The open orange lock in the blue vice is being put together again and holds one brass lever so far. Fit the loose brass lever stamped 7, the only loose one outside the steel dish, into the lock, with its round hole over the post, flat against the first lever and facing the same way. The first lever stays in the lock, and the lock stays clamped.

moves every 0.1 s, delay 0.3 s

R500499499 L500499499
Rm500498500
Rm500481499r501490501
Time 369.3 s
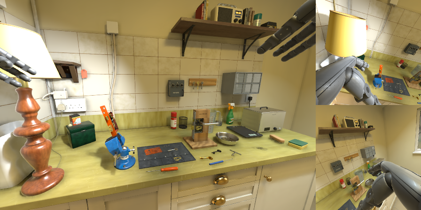C512 R566481325461563567579485560096t517487622i529606624m506607625r482607621e619499241 L418493321567567532554486417096t517513622i529394624m506393625r482393621e371518242

Rm500456486r504458495
Ri500499500m500446464r505437468
Rm500460458r503451449
Rm500483471r501479456
Rr500497478
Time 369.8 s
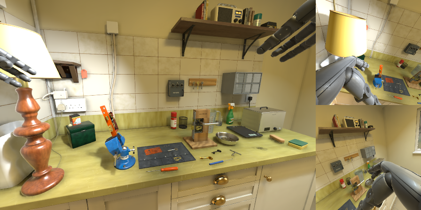C512 R566481325461563567579485560091t517487622i529606624m506583622r484589622e619498241 L418493321567567532554486417096t517513622i529394624m506393625r482393621e371518242

Rm500499494r500500492
Ri500499501m500500495
R504507499501499500500t500506502i499489502
R508520500502497499500t500511502i498484500
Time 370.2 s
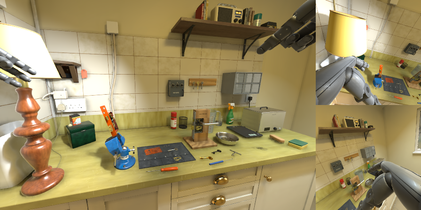C512 R566481325461563567579485560071t517487622i529605624m506544580r487540570e619498241 L418493321567567532554486417096t517513622i529394624m506393625r482393621e371518242

R514534502503495498500t500512501i499487498
R518543502504493497500t500511499i499490492
R519547503504492497500t500510494i499489486
R518548503504492497500t500512486i499489487
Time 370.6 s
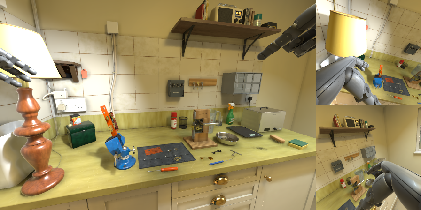C512 R568485325460563567577483561060t517493624i528594625m506544575r487540567e623503242 L418493321567567532554486417096t517513622i529394624m506393625r482393621e371518242

R516548505503492496500t500511486i499490493
R513548508503492495500t500510490i499490498
R508546514503491493500t500510496i499489500e496579531
R500543523502490490500t500510499i499495500e492558517 L500499498
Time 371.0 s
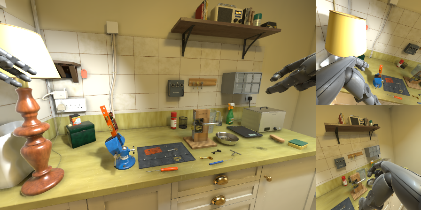C512 R575505327455560566569476568035t517509618i527577611m506544575r487540567e636530249 L418493321567567532554486417096t517513622i529394624m506393625r482393621e371518242

R491535531500490488500i500499499
R480522537500490486500t501503498i500495497m500500498r500500499
R476512538499491486500t500498500i500498500m500499500r500500501
R478503533498493488500t500501500m500500501r500500501e501418486
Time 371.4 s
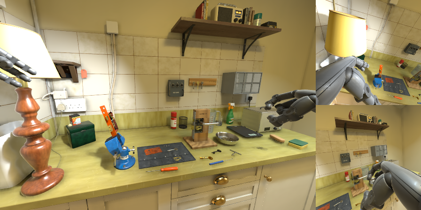C512 R579526334453563562556466576016t517522608i526566609m506544575r487540567e635563262 L418493321567567532554486417096t517513622i529394624m506393625r482393621e371518242

R479498529498495490500t500503500m500500501e490420495
R474495531498495489500t500502499i500499499e477424508
R468492536498495488500t500506498i499494497m500500497r500500497e465428520
R463489540498494487500t500501500i500501500m500501500r500500499e455435529
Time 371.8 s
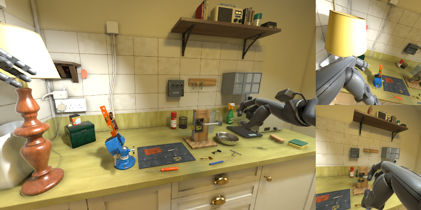C512 R570534350459573555537458583013t517524608i525564609m506543575r487540567e637543258 L418493321567567532554486417096t517513622i529394624m506393625r482393621e371518242

R462488541498494486500m500500501
R462487540498494486500r500500501
R462487540498494487500r500500501e446474538
R463488539498495488500e452492543
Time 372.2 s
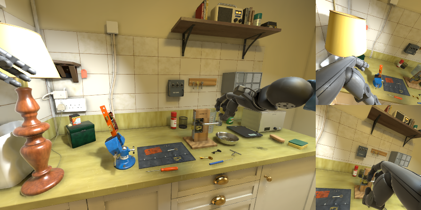C512 R558532365470582548521456587007t518530606i525561607m506544574r487540565e623512265 L418493320567567532554486417096t517513622i529394624m506393625r482393621e371518242

R466490535498495488500e458505543
R472491529499496490500e465511537
R479493520499497493500e473511528
R487495512499498496500e481508518
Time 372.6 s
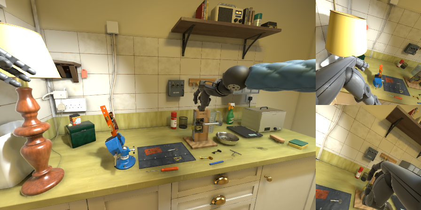C512 R543528384484589542504458591010t518528607i526564609m506544575r487540567e602501281 L418493320567567532554486417096t517513622i529394624m506393625r482393621e371518242

hold
hold
hold
hold
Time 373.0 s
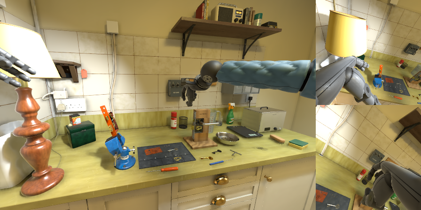C512 R534526393493592539495461592010t518528607i526565609m506544575r487540567e590504293 L418493320567567532554486417096t517513622i529394624m506393625r482393621e371518241

hold
hold
R501497498
hold
hold
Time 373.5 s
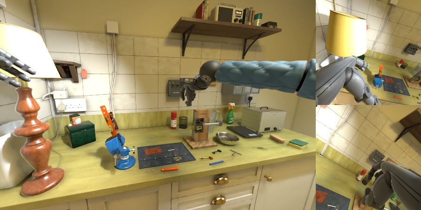C512 R534526394493592539495460592010t518528607i526565609m506544575r487540567e590505293 L418493320567567532554486417096t517513622i529394624m506393625r482393621e371518241

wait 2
R502497498501500500500
R505494496501500499500
R508491493501500499500
R511489491502500498500e505493491
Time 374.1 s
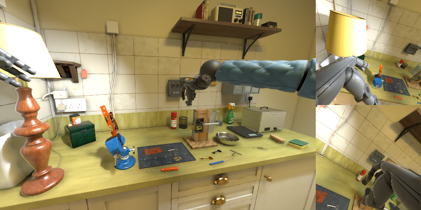C512 R534526394493592539495460592010t518528607i526565609m506544575r487540567e590504293 L418493320567567532554486417096t517513622i529394624m506393625r482393621e371518241

R515486489503500498500e506490487
R518484487503501498500e508490485
R521483485503501497500e510491483
R524482482503501497500e512490480
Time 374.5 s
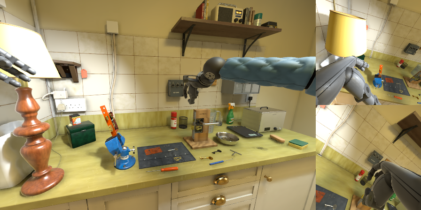C512 R537523392495591541494458591010t518528607i526565609m506544575r487540567e592503290 L418493320567567532554486417096t517513622i529394624m506393625r482393621e371518241

R527483480503501498500e515491477
R528483477503501498500e515491475
R530485475502502498500e516493473
R530487474502502498500e517495472
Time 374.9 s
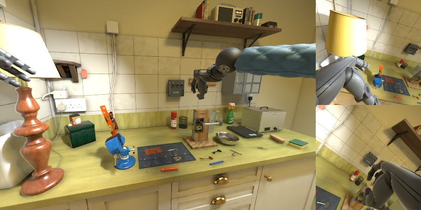C512 R546516386499589546493454589010t518528607i526565609m506544575r487540567e598498281 L418493320567567532554486417096t517513622i529394624m506393625r482393621e371518241

R530490473e518498470
R529493472501500500500e518500469
R528497471501500501500e518503469
R526500470501500502500e519506470
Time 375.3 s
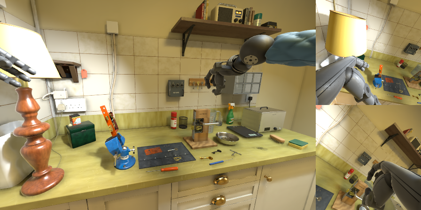C512 R559510376502587549494451587010t518528607i526565609m506544575r487540567e606495268 L418493320567567532554486417096t517513622i529394624m506393625r482393621e371518242

R523502471500500502500e518508472
R519505472500499503500e516510474
R516508473500499503500e515512476
R512509474499498503500e514513478
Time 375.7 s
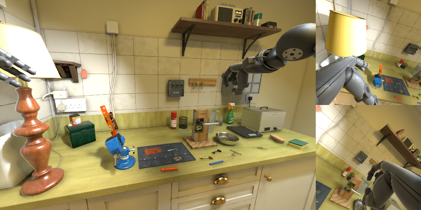C512 R571509363501586551495449586010t518528607i526565609m506544575r487540567e615497254 L418493320567567532554486417096t517513622i529394624m506393625r482393621e371518242

R508509475499497504500e513514481
R505510477499497504500e512515483
R503510480499497503500e511514486
R500510482500496503500e509513489
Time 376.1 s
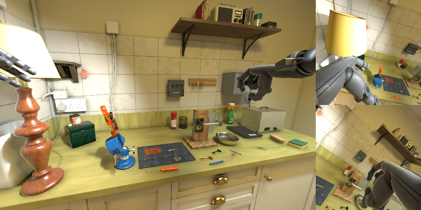C512 R578512352496586551495449586010t518528607i526565609m506544575r487540567e623503242 L418493320567567532554486417096t517513622i529394624m506393625r482393621e371518242

R498509484500496503500e508513491
R497508486499497503500e506511494
R497506488499497502500e505509496
R498504490500497501500e504507497
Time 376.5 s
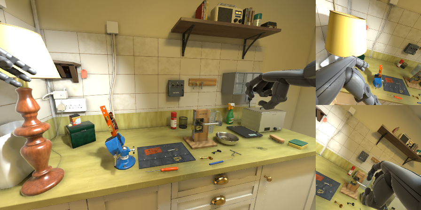C512 R579517343488585551494448585010t518528607i526565609m506544575r487540567e628510234 L418493321567567532554486417096t517513622i529394624m506393625r482393621e371518242

R498503493500498501500
R498501495500499501500
hold
hold
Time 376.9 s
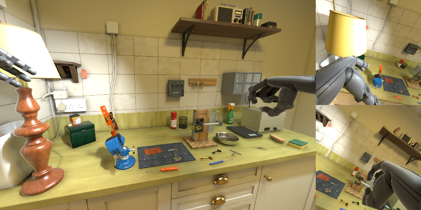C512 R577521338483585550491448585010t518528607i526565609m506544575r487540567e631515231 L418493321567567532554486417096t517513622i529394624m506393625r482393621e371518242

R497513501502498502500
R494528504504495504500
R492539507506493505500
R490545508507492506500
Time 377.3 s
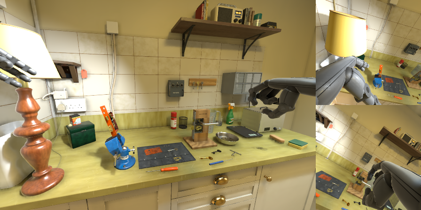C512 R577521337481585549491448585010t518528607i526565609m506544575r487540567e631516231 L418493321567567532554486417096t517513622i529394624m506393625r482393621e371518242

R487548508507492506500
R485546509507493505500
R480540517505494504500
R475530526503496502500
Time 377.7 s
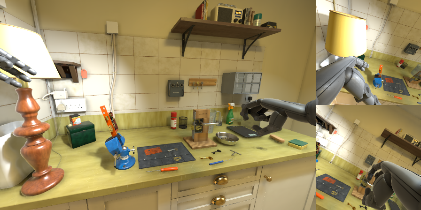C512 R573537341470579554487441579010t518528607i526565609m506544575r487540567e636527233 L418493321567567532554486417096t517513622i529394624m506393625r482393621e371518242

R473510534500500499500
R473491537496504497500
R473479537494507495500e471541579
R473472537493507494500
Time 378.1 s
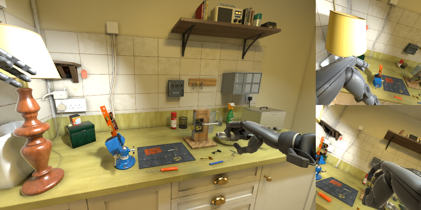C512 R563555349460572556484434573010t518528607i526565609m506544575r487540567e639543247 L418493321567567532554486417096t517513622i529394624m506393625r482393621e371518242

R472468536493507493500
R473470536492508493500
R473469536493508493500
R474469536493508493500
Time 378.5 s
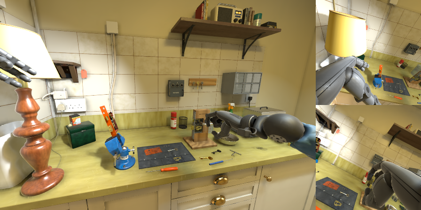C512 R552548366469579553486441580010t518528607i526565609m506544575r487540567e628559279 L418493321567567532554486417096t517513622i529394624m506393625r482393621e371518242

R476471534494507494500
R479474530495506495500
R485480523496506496500
R491485516498504497500
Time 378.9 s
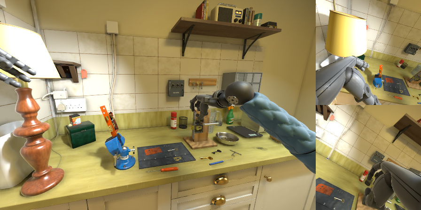C512 R541536382483588545490453588010t518528607i526565609m506544575r487540567e603553304 L418493320567567532554486417096t517513622i529394624m506393625r482393621e371518241

R496492508499502498500
R500497502
hold
hold
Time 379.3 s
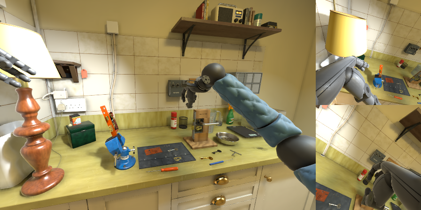C512 R534527393492592539494460591010t518528607i526565609m506544575r487540567e586542312 L418493320567567532554486417096t517513622i529394624m506393625r482393621e371518241

hold
R501500499 L500501499
R500505500e497508503 L500505500e501510509
R500510500e495516505 L500509500e501518514
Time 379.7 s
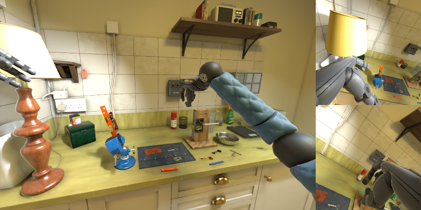C512 R533527394493592539494460592010t518528607i526565609m506544575r487540567e585541312 L418493320567567532554486417096t517513622i529394624m506393625r482393621e371518241

R500515501e495522507 L501514501e501521515
R500516500e495525508 L501516500e500523513
R501521499e496529509 L500521499e499527513
R500524499e497531509 L500523499500500500500e498529513
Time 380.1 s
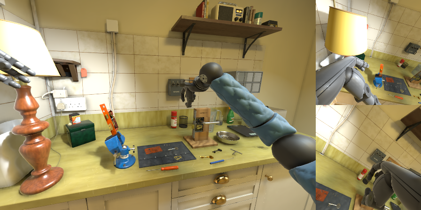C512 R534528393493592539494460592010t518528607i526565609m506544575r487540567e585542312 L418494320567567533554486417096t517513622i529394623m506393625r482393621e371520243

R501526499e497532509 L501525499e497530513
R501521499499500500500e497526508 L501521500e498525512
R501517499e497523508 L501517499e499522510
R500519498e497526509 L501519498e499524511
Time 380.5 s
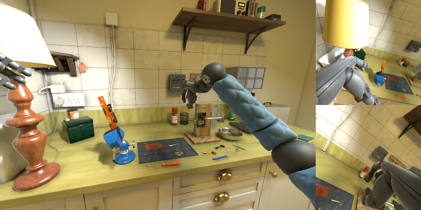C512 R534529390493592539494460592010t518528607i526565609m506544575r487540567e585545311 L419495316567567532554486417096t517513622i529394623m506393625r482393621e371522244

R500521499e497528509 L500521499e499526512
R501521500e497527509 L500521500499500500500e499525512
R501520499e498526509 L501520499e499524512
R500520498e498527509 L501520498e498525512
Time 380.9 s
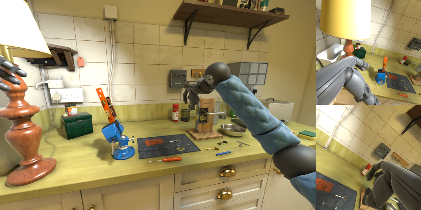C512 R535529385493592538494461592010t518528607i526565609m506544575r487540567e585547310 L420495312567567532554486417096t517513622i529394623m506393625r482393621e371523243

R500519499e497526509 L501519499e499524512
R500519499e497525509 L501519499e498524511
R501518499e497525509 L501519499e498523511
R501517499e497524509 L500518499e499523511
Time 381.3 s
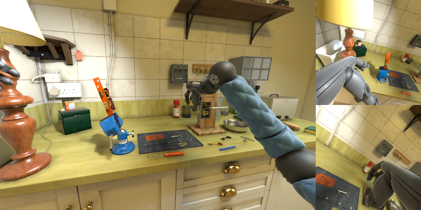C512 R536529380493592539494461592010t518528607i526565609m506544575r487540567e586549309 L421495307567567532554486417096t517513622i529394623m506393625r482393621e371524243

R500518499e497524509 L501518499e499523511
R500518499e497524509 L501518498e499522511
R501519499e497525509 L501518498e498523511
R501517498e497524509 L501517499e499522511
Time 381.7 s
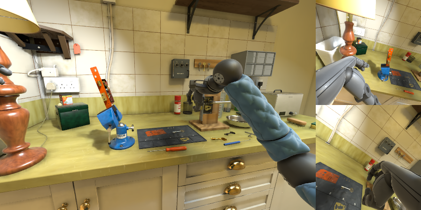C512 R537528375493592539494461592010t518528607i526565609m506544575r487540567e586551307 L422494302567567532554486417096t517513622i529394623m506393625r482393621e371525242

R500517498e497523509 L501517499e499522511
R500517499e497523509 L501517498e499522511
R500517499e497523509 L500517498e499522511
R500516498e496523510 L500516498e499521511
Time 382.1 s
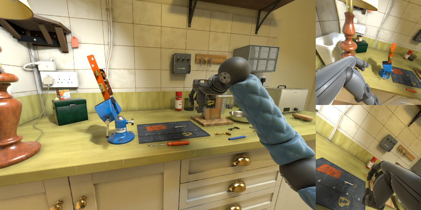C512 R539528370493592539494461592010t518528607i526565609m506544575r487540567e587552306 L423494297567567532554485417096t517513622i529394623m506393625r482393621e371525241

R501518498e496525510 L501518498e498523512
R501517498e496525510 L501518498e499522512
R501517498e496524510 L501517498e499522512
R501515497e495523510 L501516497e499521512
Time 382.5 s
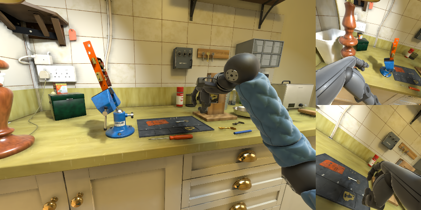C512 R540527365493592539494461592010t518528607i526565609m506544575r487540567e587553305 L424493291567567532554486417096t517513622i529394623m506393625r482393621e372524240

R500513497e495521510 L501514497e500519512
R500508497501500500500e494517510 L501508496501500500500e500514510
R501504498e494512507 L501504497
R501499498e496506503 L501500497
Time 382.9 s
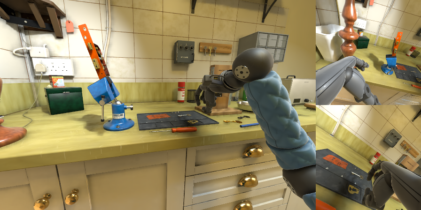C512 R541525359493592539494461592010t518528607i526565609m506544575r487540567e587554304 L425491285567567532554486417096t517513622i529394623m506393625r482393621e373524239

R501497497
hold
hold
hold
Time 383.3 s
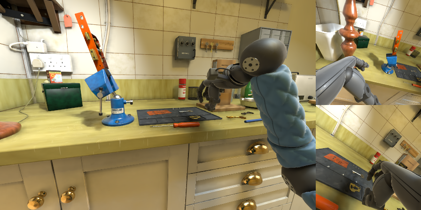C512 R542522355493591540494460591010t518528607i526565609m506544575r487540567e585554304 L426488281567567533554486417096t517513622i529394623m506393625r482393621e374522239

hold
Re511496497 L501499499
Re522488493
Re526485490
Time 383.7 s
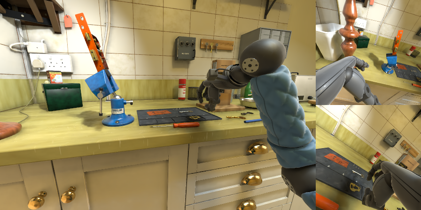C512 R542522355493592539494460592010t518528607i526565609m506544575r487540567e585554304 L426489282567567533554486417096t517513622i529394623m506393625r482393621e373523239

Re523484490
Re522484489
Re519483489
R500498499e517483489
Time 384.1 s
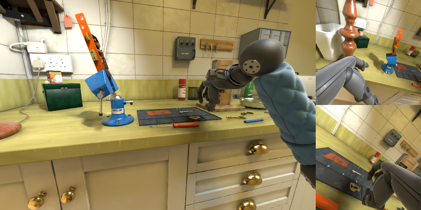C512 R542522355493592539494460592010t518528607i526565609m506544575r487540567e593549301 L426489282567567533554486417096t517513622i529394623m506393625r482393621e373523239

Re516481488
Re514481488
Re512481488
Re510484489
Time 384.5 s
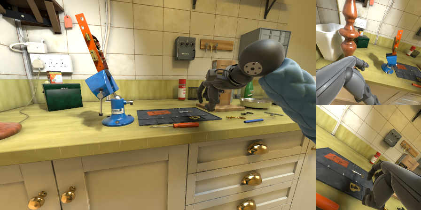C512 R542522355493592539494460592010t518528607i526565609m506544575r487540567e602540296 L426489282567567533554486417096t517513622i529394623m506393625r482393621e373523239

Re509484489
Re507481489
Re507482488 Le500502500
Re504482489
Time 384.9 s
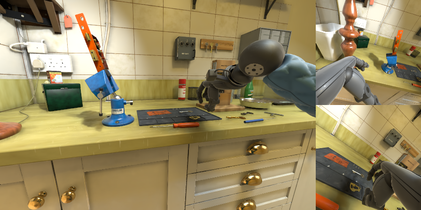C512 R541523356493592539494460592010t518528607i526565609m506544575r487540567e608532290 L426489282567567533554486417096t517513622i529394623m506393625r482393621e373523239

Re504482488
Re503482488
Re501486491
hold
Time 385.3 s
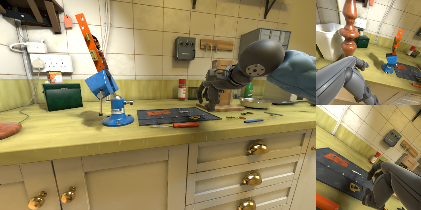C512 R542523356493592539494460592010t518528607i526565609m506544575r487540567e611523285 L426489282567567533554486417096t517513622i529394623m506393625r482393621e373523239

hold
hold
R499504503496500500500
R497510507491500499500e488504513
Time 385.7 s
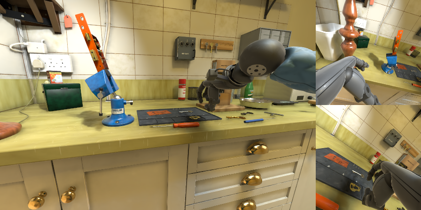C512 R542522355493592539494460592010t518528607i526565609m506544575r487540567e612517280 L426489282567567533554486417096t517513622i529394623m506393625r482393621e373522239

R496515511486500498500
R496516513484500497500
R496515511485499497500
R496514509488499498500
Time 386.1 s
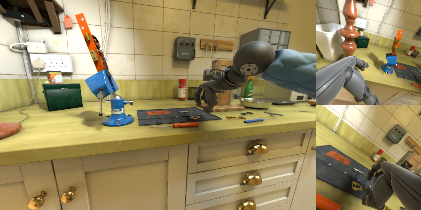C512 R541526358494595530494469595010t518528607i526565609m506544575r487540567e610517282 L426489282567567533554486417096t517513622i529394623m506393625r482393621e373522239

R498511505493500499500
R499510502496500499500
R500507500
R500506500
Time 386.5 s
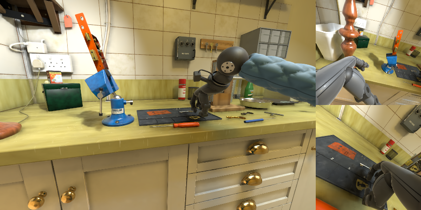C512 R539533362497600509492490599010t518528607i526565609m506544575r487540567e602517288 L426489282567567533554486417096t517513622i529394623m506393625r482393621e373522239

hold
hold
R500501499t500500501
hold
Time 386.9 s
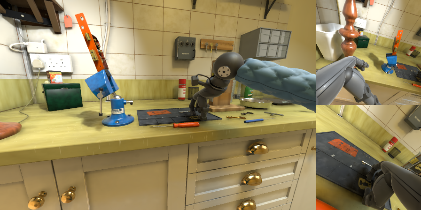C512 R539536362498600507492493599010t518528607i526565609m506544575r487540567e601518290 L426489282567567533554486417096t517513622i529394623m506393625r482393621e373522239

hold
R500501500499500500500t500500501
R500502500498500499500t500502501i500498500
Rt500504500i500495500
Rt500504500
Ri499495500
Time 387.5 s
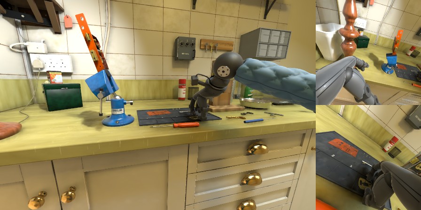C512 R539536363498600506492494600010t517528607i526564609m506544575r487540567e601518290 L426489282567567533554486417096t517513622i529394623m506393625r482393621e373523239

Ri499495500
Rt501500499i500499499m500500499
Rt501502499i500498498m500500497r500500497
hold
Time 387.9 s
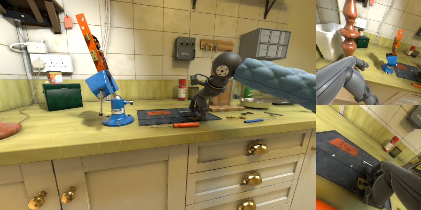C512 R539537362498600505492495600005t517531608i525559609m506544575r487540567e600518290 L426489282567567533554486417096t517513622i529394623m506393625r482393621e373523239

Rt501504499i500496499m500500497r500500497
Rm500500497r500500497
hold
Rm500500497r500500497
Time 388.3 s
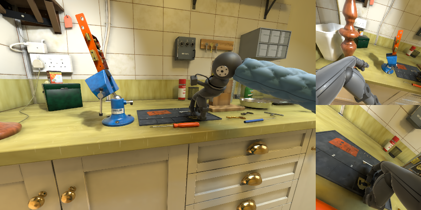C512 R539537362498600505492495600005t517530607i525559609m506544572r487540564e600518290 L426489282567567533554486417096t517513622i529394623m506393625r482393621e373523239

hold
Rm500500497r500501498
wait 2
Rm500501498r500501499
hold
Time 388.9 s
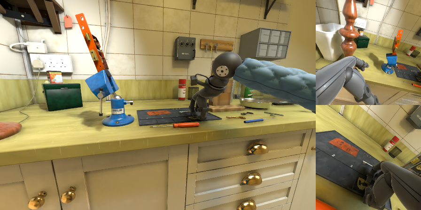C512 R539537362498600505492495600005t517530607i525559609m506544567r487541560e600518290 L426489282567567533554486417096t517513622i529394623m506393625r482393621e373523239

R501499499
R501495499
R500488499501500501500
R497480498502498503500
R493472497504496505500e496492498
R489463498507493508500
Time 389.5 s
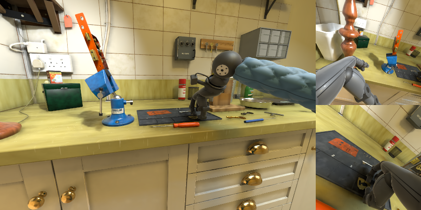C512 R539536362498600505492495600005t517530607i525559609m506545565r487542558e600518290 L426489282567567533554486417096t517513622i529394623m506393625r482393621e373522239

R486458497509491510500
R484461497510492511500
R481465497511493512500
R480470496512494512500
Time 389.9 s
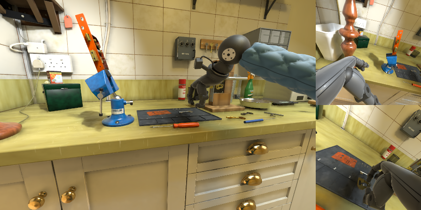C512 R535522362488599512485486598005t517530607i525559609m506545565r487542558e599515289 L426489282567567533554486417096t517513622i529394623m506393625r482393621e373523239

R480476496512496512500e503502499
R480480496512497513500
R479483496513498513500
R479485496513499513500
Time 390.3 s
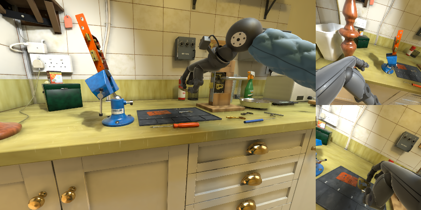C512 R525508362470592527479466592005t517530607i525559609m506545565r487542558e600514288 L426489282567567533554486417096t517513622i529394623m506393625r482393621e373523239

R479486496513498512500
R479486496513498512500
R478486496513498513500
R478486496513497513500
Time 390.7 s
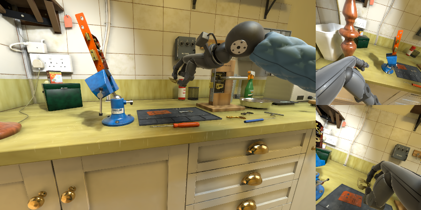C512 R515500361453577542485446583005t517530607i525559609m506545565r487542558e602516288 L426489282567567533554486417096t517513622i529394623m506393625r482393621e373522239

R478485496512495512500
R478485497512493511500e492510510
R478485499512492510500
R479484500511490509500
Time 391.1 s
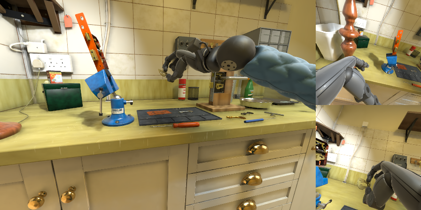C512 R505494360438557553494429570005t517530607i525559609m506545565r487542558e601520290 L426489282567567533554486417096t517513622i529394623m506393625r482393621e373522239

R481485500511488508500
R483485501510486507500
R484486501508485505500
R485486501508485504500
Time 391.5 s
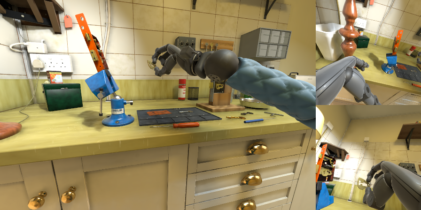C512 R494487360423539551496417556005t517530607i525559609m506545565r487542558e597525295 L426489282567567533554486417096t517513622i529394623m506393625r482393621e373523239

R485487501508484503500
R486486502508484503500
R486485501508484503500
R482488501508484503500
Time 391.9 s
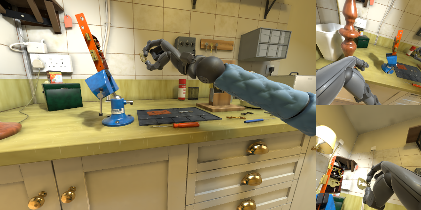C512 R486481361411527536490410543005t517530607i525559609m506545565r487542558e592525297 L426489282567567533554486417096t517513622i529394623m506393625r482393621e373523239

R476493500507485503500
R468500499507487504500
R465504498506490505500
R470506498504494505500
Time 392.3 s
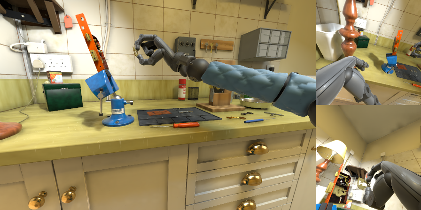C512 R479476361404521517485406529005t517530607i525559609m506545565r487542558e581513296 L426489282567567533554486417096t517513622i529394623m506393625r482393621e373523239

R480504497503497504500
R492501497
R499499498
hold
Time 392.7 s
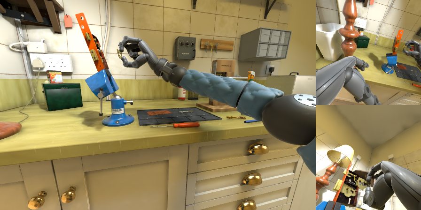C512 R465478361401514505487403520005t517530607i525559609m506545565r487542558e563516300 L426489282567567533554486417096t517513622i529394623m506393625r482393621e373522239

hold
R491503496500500501500
R481506494500500502500
R478506493
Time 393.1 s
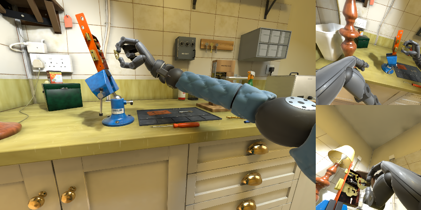C512 R463478361401513504488402519005t517530607i525559609m506545565r487542558e560518301 L426489282567567533554486417096t517513622i529394623m506393625r482393621e373522239

R484504495500500501500
R490502496
R495501497
R498499497
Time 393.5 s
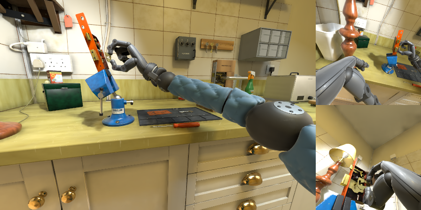C512 R455481359401511504490402519005t517530607i525559609m506545565r487542558e556520301 L426489282567567533554486417096t517513622i529394623m506393625r482393621e373522239

R500499498
hold
hold
hold
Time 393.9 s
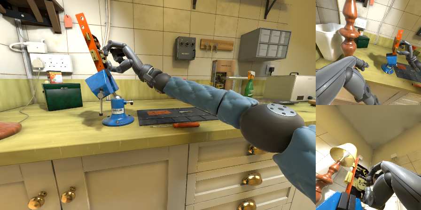C512 R453481359401511504490402519005t517530607i525559609m506545565r487542558e553521302 L426489282567567533554486417096t517513622i529394623m506393625r482393621e373522239

hold
R503499498
hold
Ri500496497
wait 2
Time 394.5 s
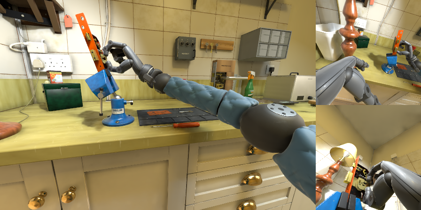C512 R453482359401511504490402519005t517530607i525559609m506545565r487542558e553521302 L426489282567567533554486417096t517513622i529394623m506393625r482393621e373523239

hold
hold
R500498497500503499500
R499498497500506498500
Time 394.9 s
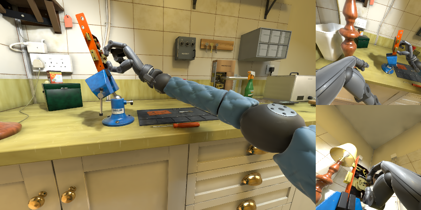C512 R453482359401511504490402519005t517530608i525559609m506545565r487542558e553521302 L426489282567567533554486417096t517513622i529394623m506393625r482393621e373522239

R500497497
R500499498
R500499498501501500500
R500499498
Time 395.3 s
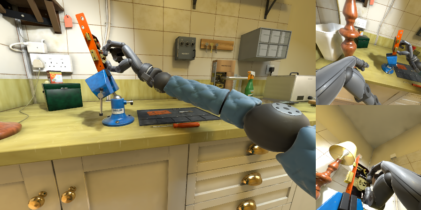C512 R452481359401513509489402519005t517530608i525558609m506545565r487542558e555521302 L426489282567567533554486417096t517513622i529394623m506393625r482393621e373523239

R500498498500500500500
R500498499
hold
R500498498
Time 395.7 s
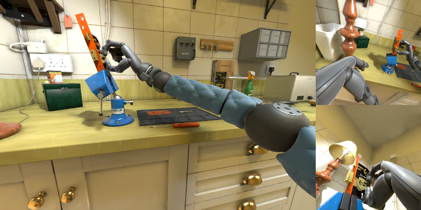C512 R452481359401513510489402519005t517530608i525558609m506545565r487542558e556521302 L426489282567567533554486417096t517513622i529394623m506393625r482393621e373523239

R499498498500501498500
R499498498500502496500
R500498497501502495500
R500498497501501495500
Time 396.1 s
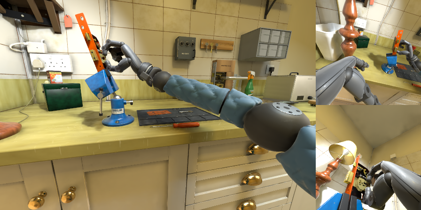C512 R452481359401513510489402519005t517530608i525558608m506545565r487542558e555521302 L426489282567567533554486417096t517513622i529394623m506393625r482393621e373523239

R501499498501501497500
hold
R502499498500500500500
hold
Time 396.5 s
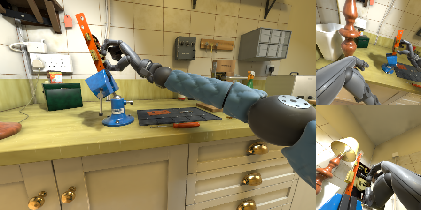C512 R451481359403521513482403518005t517530608i525558608m506545565r487542558e556517300 L426489282567567533554486417096t517513622i529394623m506393625r482393621e373522239

R501498498
hold
hold
R501499498500501500500
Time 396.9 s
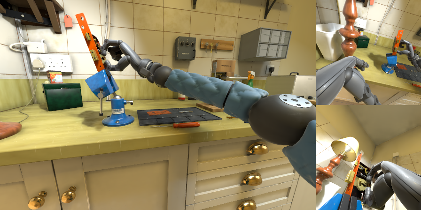C512 R452481359403521513482403518005t517530608i525558608m506545565r487542558e556516300 L426489282567567533554486417096t517513622i529394623m506393625r482393621e373523239

Rt501503499i500497499
R502499498t500501500i500499500
Rt500499500i500501500
Rt500498500i500502500
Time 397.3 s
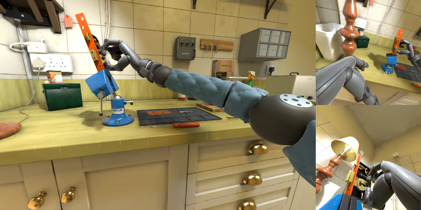C512 R451481359403521514482403518005t517530608i525558608m506545565r487542558e556516300 L426489282567567533554486417096t517513622i529394623m506393625r482393621e373522239

Rt500497500i500503500
Rt500498500i500504500m500500502r500499502
Rt500498500i500504500
R502500498502499500500t500498500i500504500
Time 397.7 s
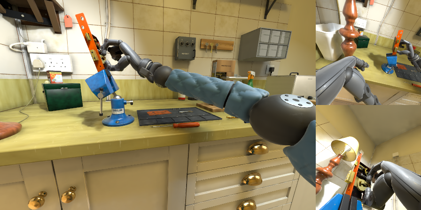C512 R452481358403521514482403518007t517529608i525560608m506545565r487542558e556516300 L426489282567567533554486417096t517513622i529394623m506393625r482393621e373523239

R503501498504499500500
R503501499504499500500m500499503r500500503
R503500498t501500500m500499504
R502499498501500501500m500499505r500500504
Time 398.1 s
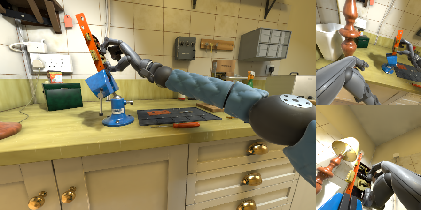C512 R452482358403521513481403516012t517526608i526564609m506545567r487541560e556517300 L426489282567567533554486417096t517513622i529394623m506393625r482393621e373523239

Rm500500504r500499503
R501499499500500500500t500501500m500500503
Ri500501500m500500502r500500502
hold
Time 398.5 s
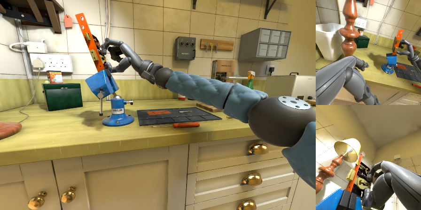C512 R452482358403520514482403513012t517526608i526565609m506544572r487541564e556517300 L426489282567567533554486417096t517513622i529394623m506393625r482393621e373523239

Rm500500501r500500501
R505498498
R508497499
R512495499498500500500
R514495499496500500500t500497500i500503500
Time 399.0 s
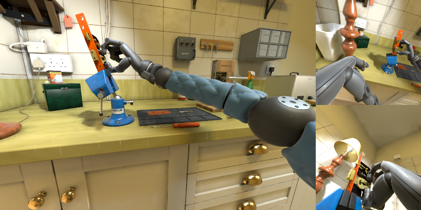C512 R452482358403520513482403513012t517527608i526566609m506544574r487540567e556517300 L426489282567567533554486417096t517513622i529394623m506393625r482393621e373523239

R516495498493501501500t500492501i501508500
R514496497490501501500t500488502i501513503
R510497495487502501500t500485509i501516510
R505498493484502501500t500484514i501516516
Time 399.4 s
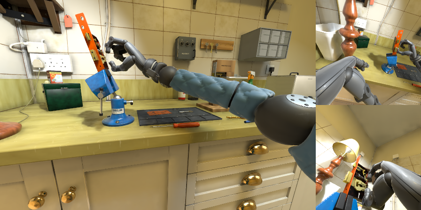C512 R456481359403521513482403516013t517526608i526567609m506544575r487540567e560516300 L426489282567567533554486417096t517513622i529394623m506393625r482393621e373523239

R502499491482502501500t500481512i501514511
R501500491482502501500t500485506i501509505
R502500491482502501500i501507501
R502500491482502501500
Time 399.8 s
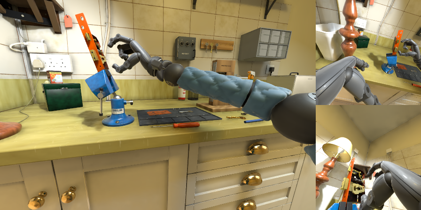C512 R460480357403521511484408535040t517509617i527587621m506544575r487540567e568516299 L426489282567567533554486417096t517513622i529394623m506393625r482393621e373523239

R502500491483502501500
R502500491482502501500t500499500
R502500491482502500500
R501499490483502500500e499506502
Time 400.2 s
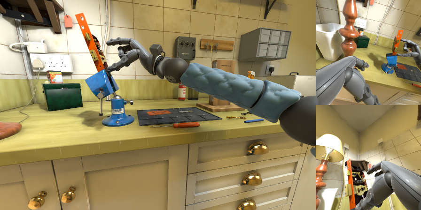C512 R461480354403522508487421560060t517494624i528598625m506544575r487540567e573518300 L426489282567567533554486417096t517513622i529394623m506393625r482393621e373523239

R501499490484502501500e499506502
R500501492485502501500e498499500
R497500494489502501500e495498500
R493501495494501500500
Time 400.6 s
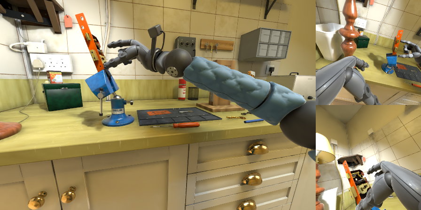C512 R461481350403523505490440579061t517493624i528599625m506544575r487540567e574520301 L426489282567567533554486417096t517513622i529394623m506393625r482393621e373523239

R490502497
R491501498
R495501498
R499499499
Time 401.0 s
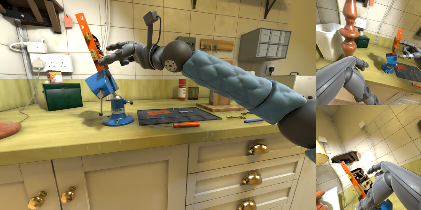C512 R459481348403523504493455589061t517493624i528599625m506544575r487540567e572519301 L426489282567567533554486417096t517513622i529394623m506393625r482393621e373522239

hold
hold
hold
hold
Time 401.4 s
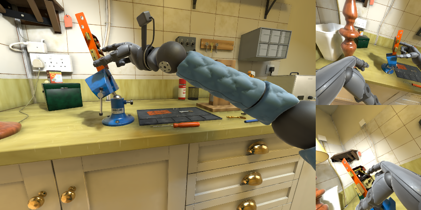C512 R457482348403523504493455589061t517493624i528599625m506544575r487540567e570519301 L426489282567567533554486417096t517513622i529394623m506393625r482393621e373522239

hold
R500499499
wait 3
R499499498
R497499497500500501500
R498499496
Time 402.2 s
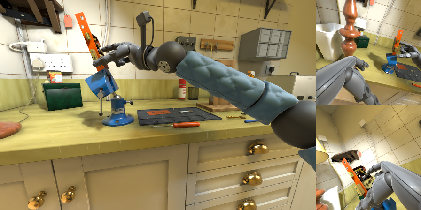C512 R456482348403523504493455589061t517493624i528599625m506544575r487540567e569519301 L426489282567567533554486417096t517513622i529394623m506393625r482393621e373522239

R500500495
R502501494
R502501493
R501501493
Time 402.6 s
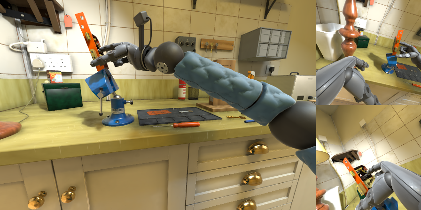C512 R455482347403522504493455589062t517493624i528599625m506544575r487540567e569520301 L426489282567567533554486417096t517513622i529394623m506393625r482393621e373522239

R501501494
R502502494i500499500
R502503494
R502503496i500498500
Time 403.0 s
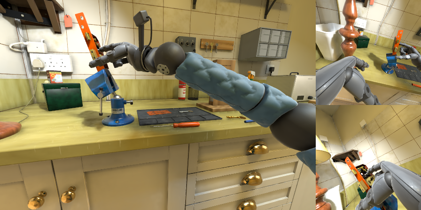C512 R455483344403522504493455589062t517493624i528600625m506544575r487540567e570521302 L426489282567567533554486417096t517513622i529394623m506393625r482393621e373522239

R501503497
R502501497
R501500498
hold
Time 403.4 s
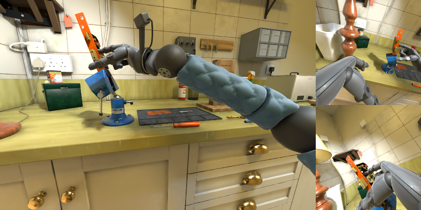C512 R456485343403522504493455589061t517493624i528599625m506544575r487540567e571522302 L426489282567567533554486417096t517513622i529394623m506393625r482393621e373522239

hold
Ri500501500
hold
R502498499
R504497500
R506496501
R504494505
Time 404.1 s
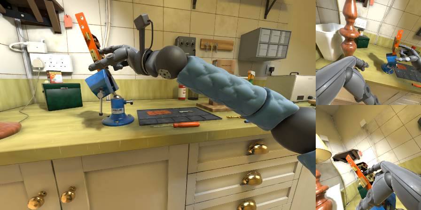C512 R456485343403522504493455589062t517493624i528599625m506544575r487540567e571523302 L426489282567567533554486417096t517513622i529394623m506393625r482393621e373522239

R500492509499500500500e494493498
R498492509e492492498
R498492507e491494499
R497497505 L501499499
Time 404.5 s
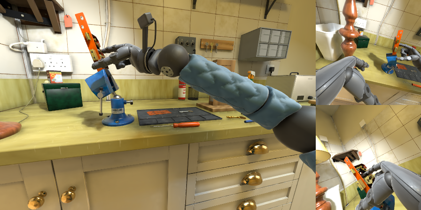C512 R457484345403522504493455589062t517493624i528599625m506544575r487540567e572522302 L426489282567567533554486417096t517513622i529394623m506393625r482393621e373522239

R497498500
R498501497
R500500496
R501500496i500499500
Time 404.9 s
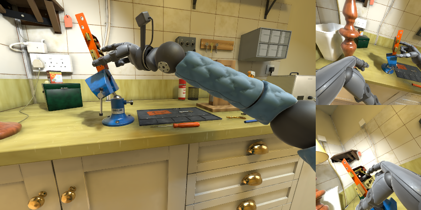C512 R456482348403522503493455589062t517493624i528599625m506544575r487540567e569519301 L426489282567567533554486417096t517513622i529394623m506393625r482393621e373523239

R501500496
R501500495
R501500495
R501500495
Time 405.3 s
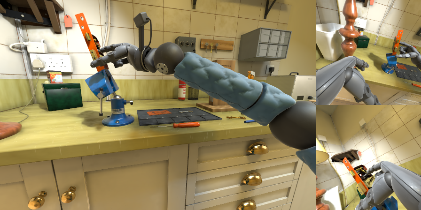C512 R455483347403522504493455589062t517493624i528599625m506544575r487540567e569520301 L426489282567567533554486417096t517513622i529394623m506393625r482393621e373523239

R501500496i500499501
R501499496
R501499496i500498501
R500499496
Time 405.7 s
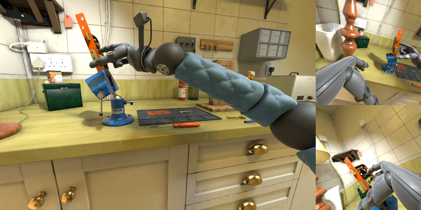C512 R455483345403522504493455589062t517493624i528599625m506544575r487540567e569521302 L426489282567567533554486417096t517513622i529394623m506393625r482393621e373523239

Ri500497500
hold
hold
hold
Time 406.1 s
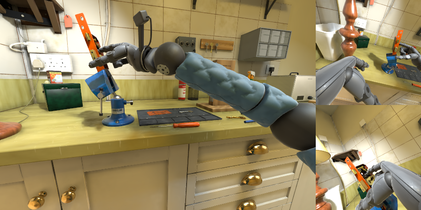C512 R455483344403522504493455589062t517493624i528600625m506544575r487540567e570521302 L426489282567567533554486417096t517513622i529394623m506393625r482393621e373523239

hold
R501500497
R501501496
R502501496
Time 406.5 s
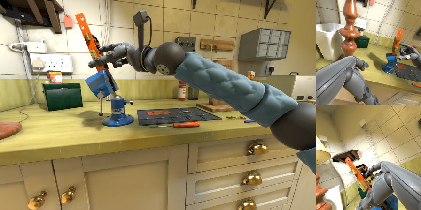C512 R455483344403522504493455589061t517493624i528598625m506544575r487540567e570521302 L426489282567567533554486417096t517513622i529394623m506393625r482393621e373523239

R502501497
R502501497
R502501497
R501501498
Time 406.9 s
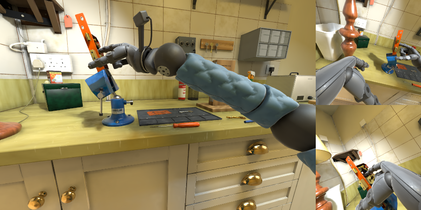C512 R455484343403522504493455589062t517493624i528599625m506544575r487540567e570521302 L426489282567567533554486417096t517513622i529394623m506393625r482393621e373523239

R501501498
hold
hold
hold
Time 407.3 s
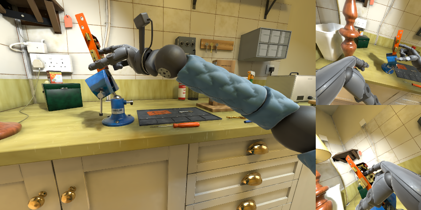C512 R456485343403522504493455589061t517493624i528598625m506544575r487540567e571522302 L426489282567567533554486417096t517513622i529394623m506393625r482393621e373523239

R501501501i500500501
R502503502
R502504503
R501503502i500500499
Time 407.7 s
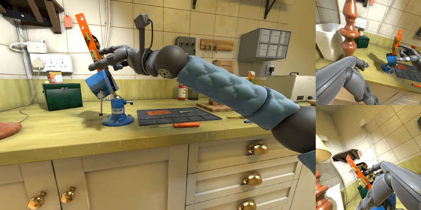C512 R456485343403522504493455589061t517493624i528598625m506544575r487540567e571523302 L426489282567567533554486417096t517513622i529394623m506393625r482393621e373523239

R499502501
R498501500
R498500499
R499499499
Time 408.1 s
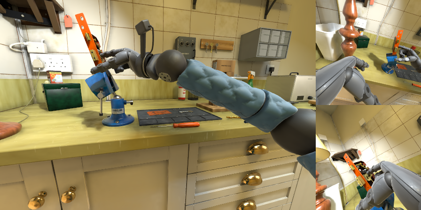C512 R456487344403522504493455589061t517493624i528597626m506544575r487540567e571524303 L426489282567567533554486417096t517513622i529394623m506393625r482393621e373523239

hold
hold
hold
R507497499
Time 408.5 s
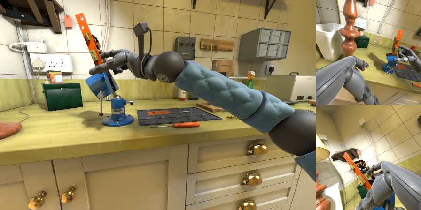C512 R455488344403522504493455589061t517493624i528598625m506544575r487540567e570524303 L426489282567567533554486417096t517513622i529394623m506393625r482393621e373523239

R514495500
R521491501501500500500e515494496
R525488502
R529484503
R530483505
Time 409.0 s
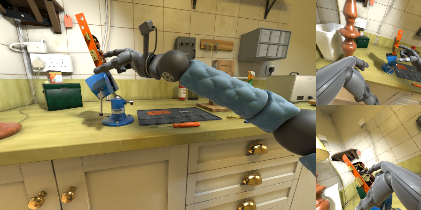C512 R459487345403522504493455589061t517493624i528598625m506544575r487540567e573524302 L426489282567567533554486417096t517513622i529394623m506393625r482393621e373523239

R527484505
R520487502
R511493500
hold
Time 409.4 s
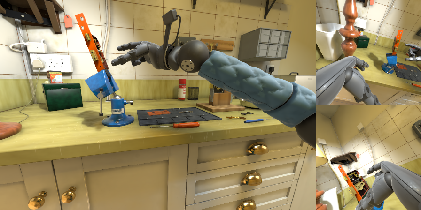C512 R471481347403522504493455589061t517493624i528598625m506544575r487540567e581521299 L426489282567567533554486417096t517513622i529394623m506393625r482393621e373523239

hold
R500499499
hold
hold
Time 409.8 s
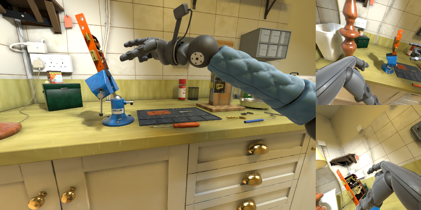C512 R475478348403522504493455589061t517493624i528598625m506544575r487540567e585520298 L426489282567567533554486417096t517513622i529394623m506393625r482393621e373523239

hold
hold
hold
hold
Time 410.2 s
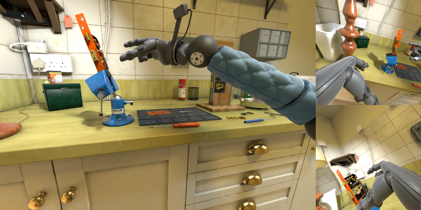C512 R475478348403522504493455589061t517493624i528598625m506544575r487540567e585520298 L426489282567567533554486417096t517513622i529394623m506393625r482393621e373523239

hold
hold
hold
hold
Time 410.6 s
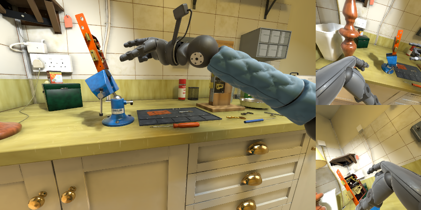C512 R475478348403522504493455589061t517493624i528598625m506544575r487540567e585520298 L426489282567567533554486417096t517513622i529394623m506393625r482393621e373523239

done
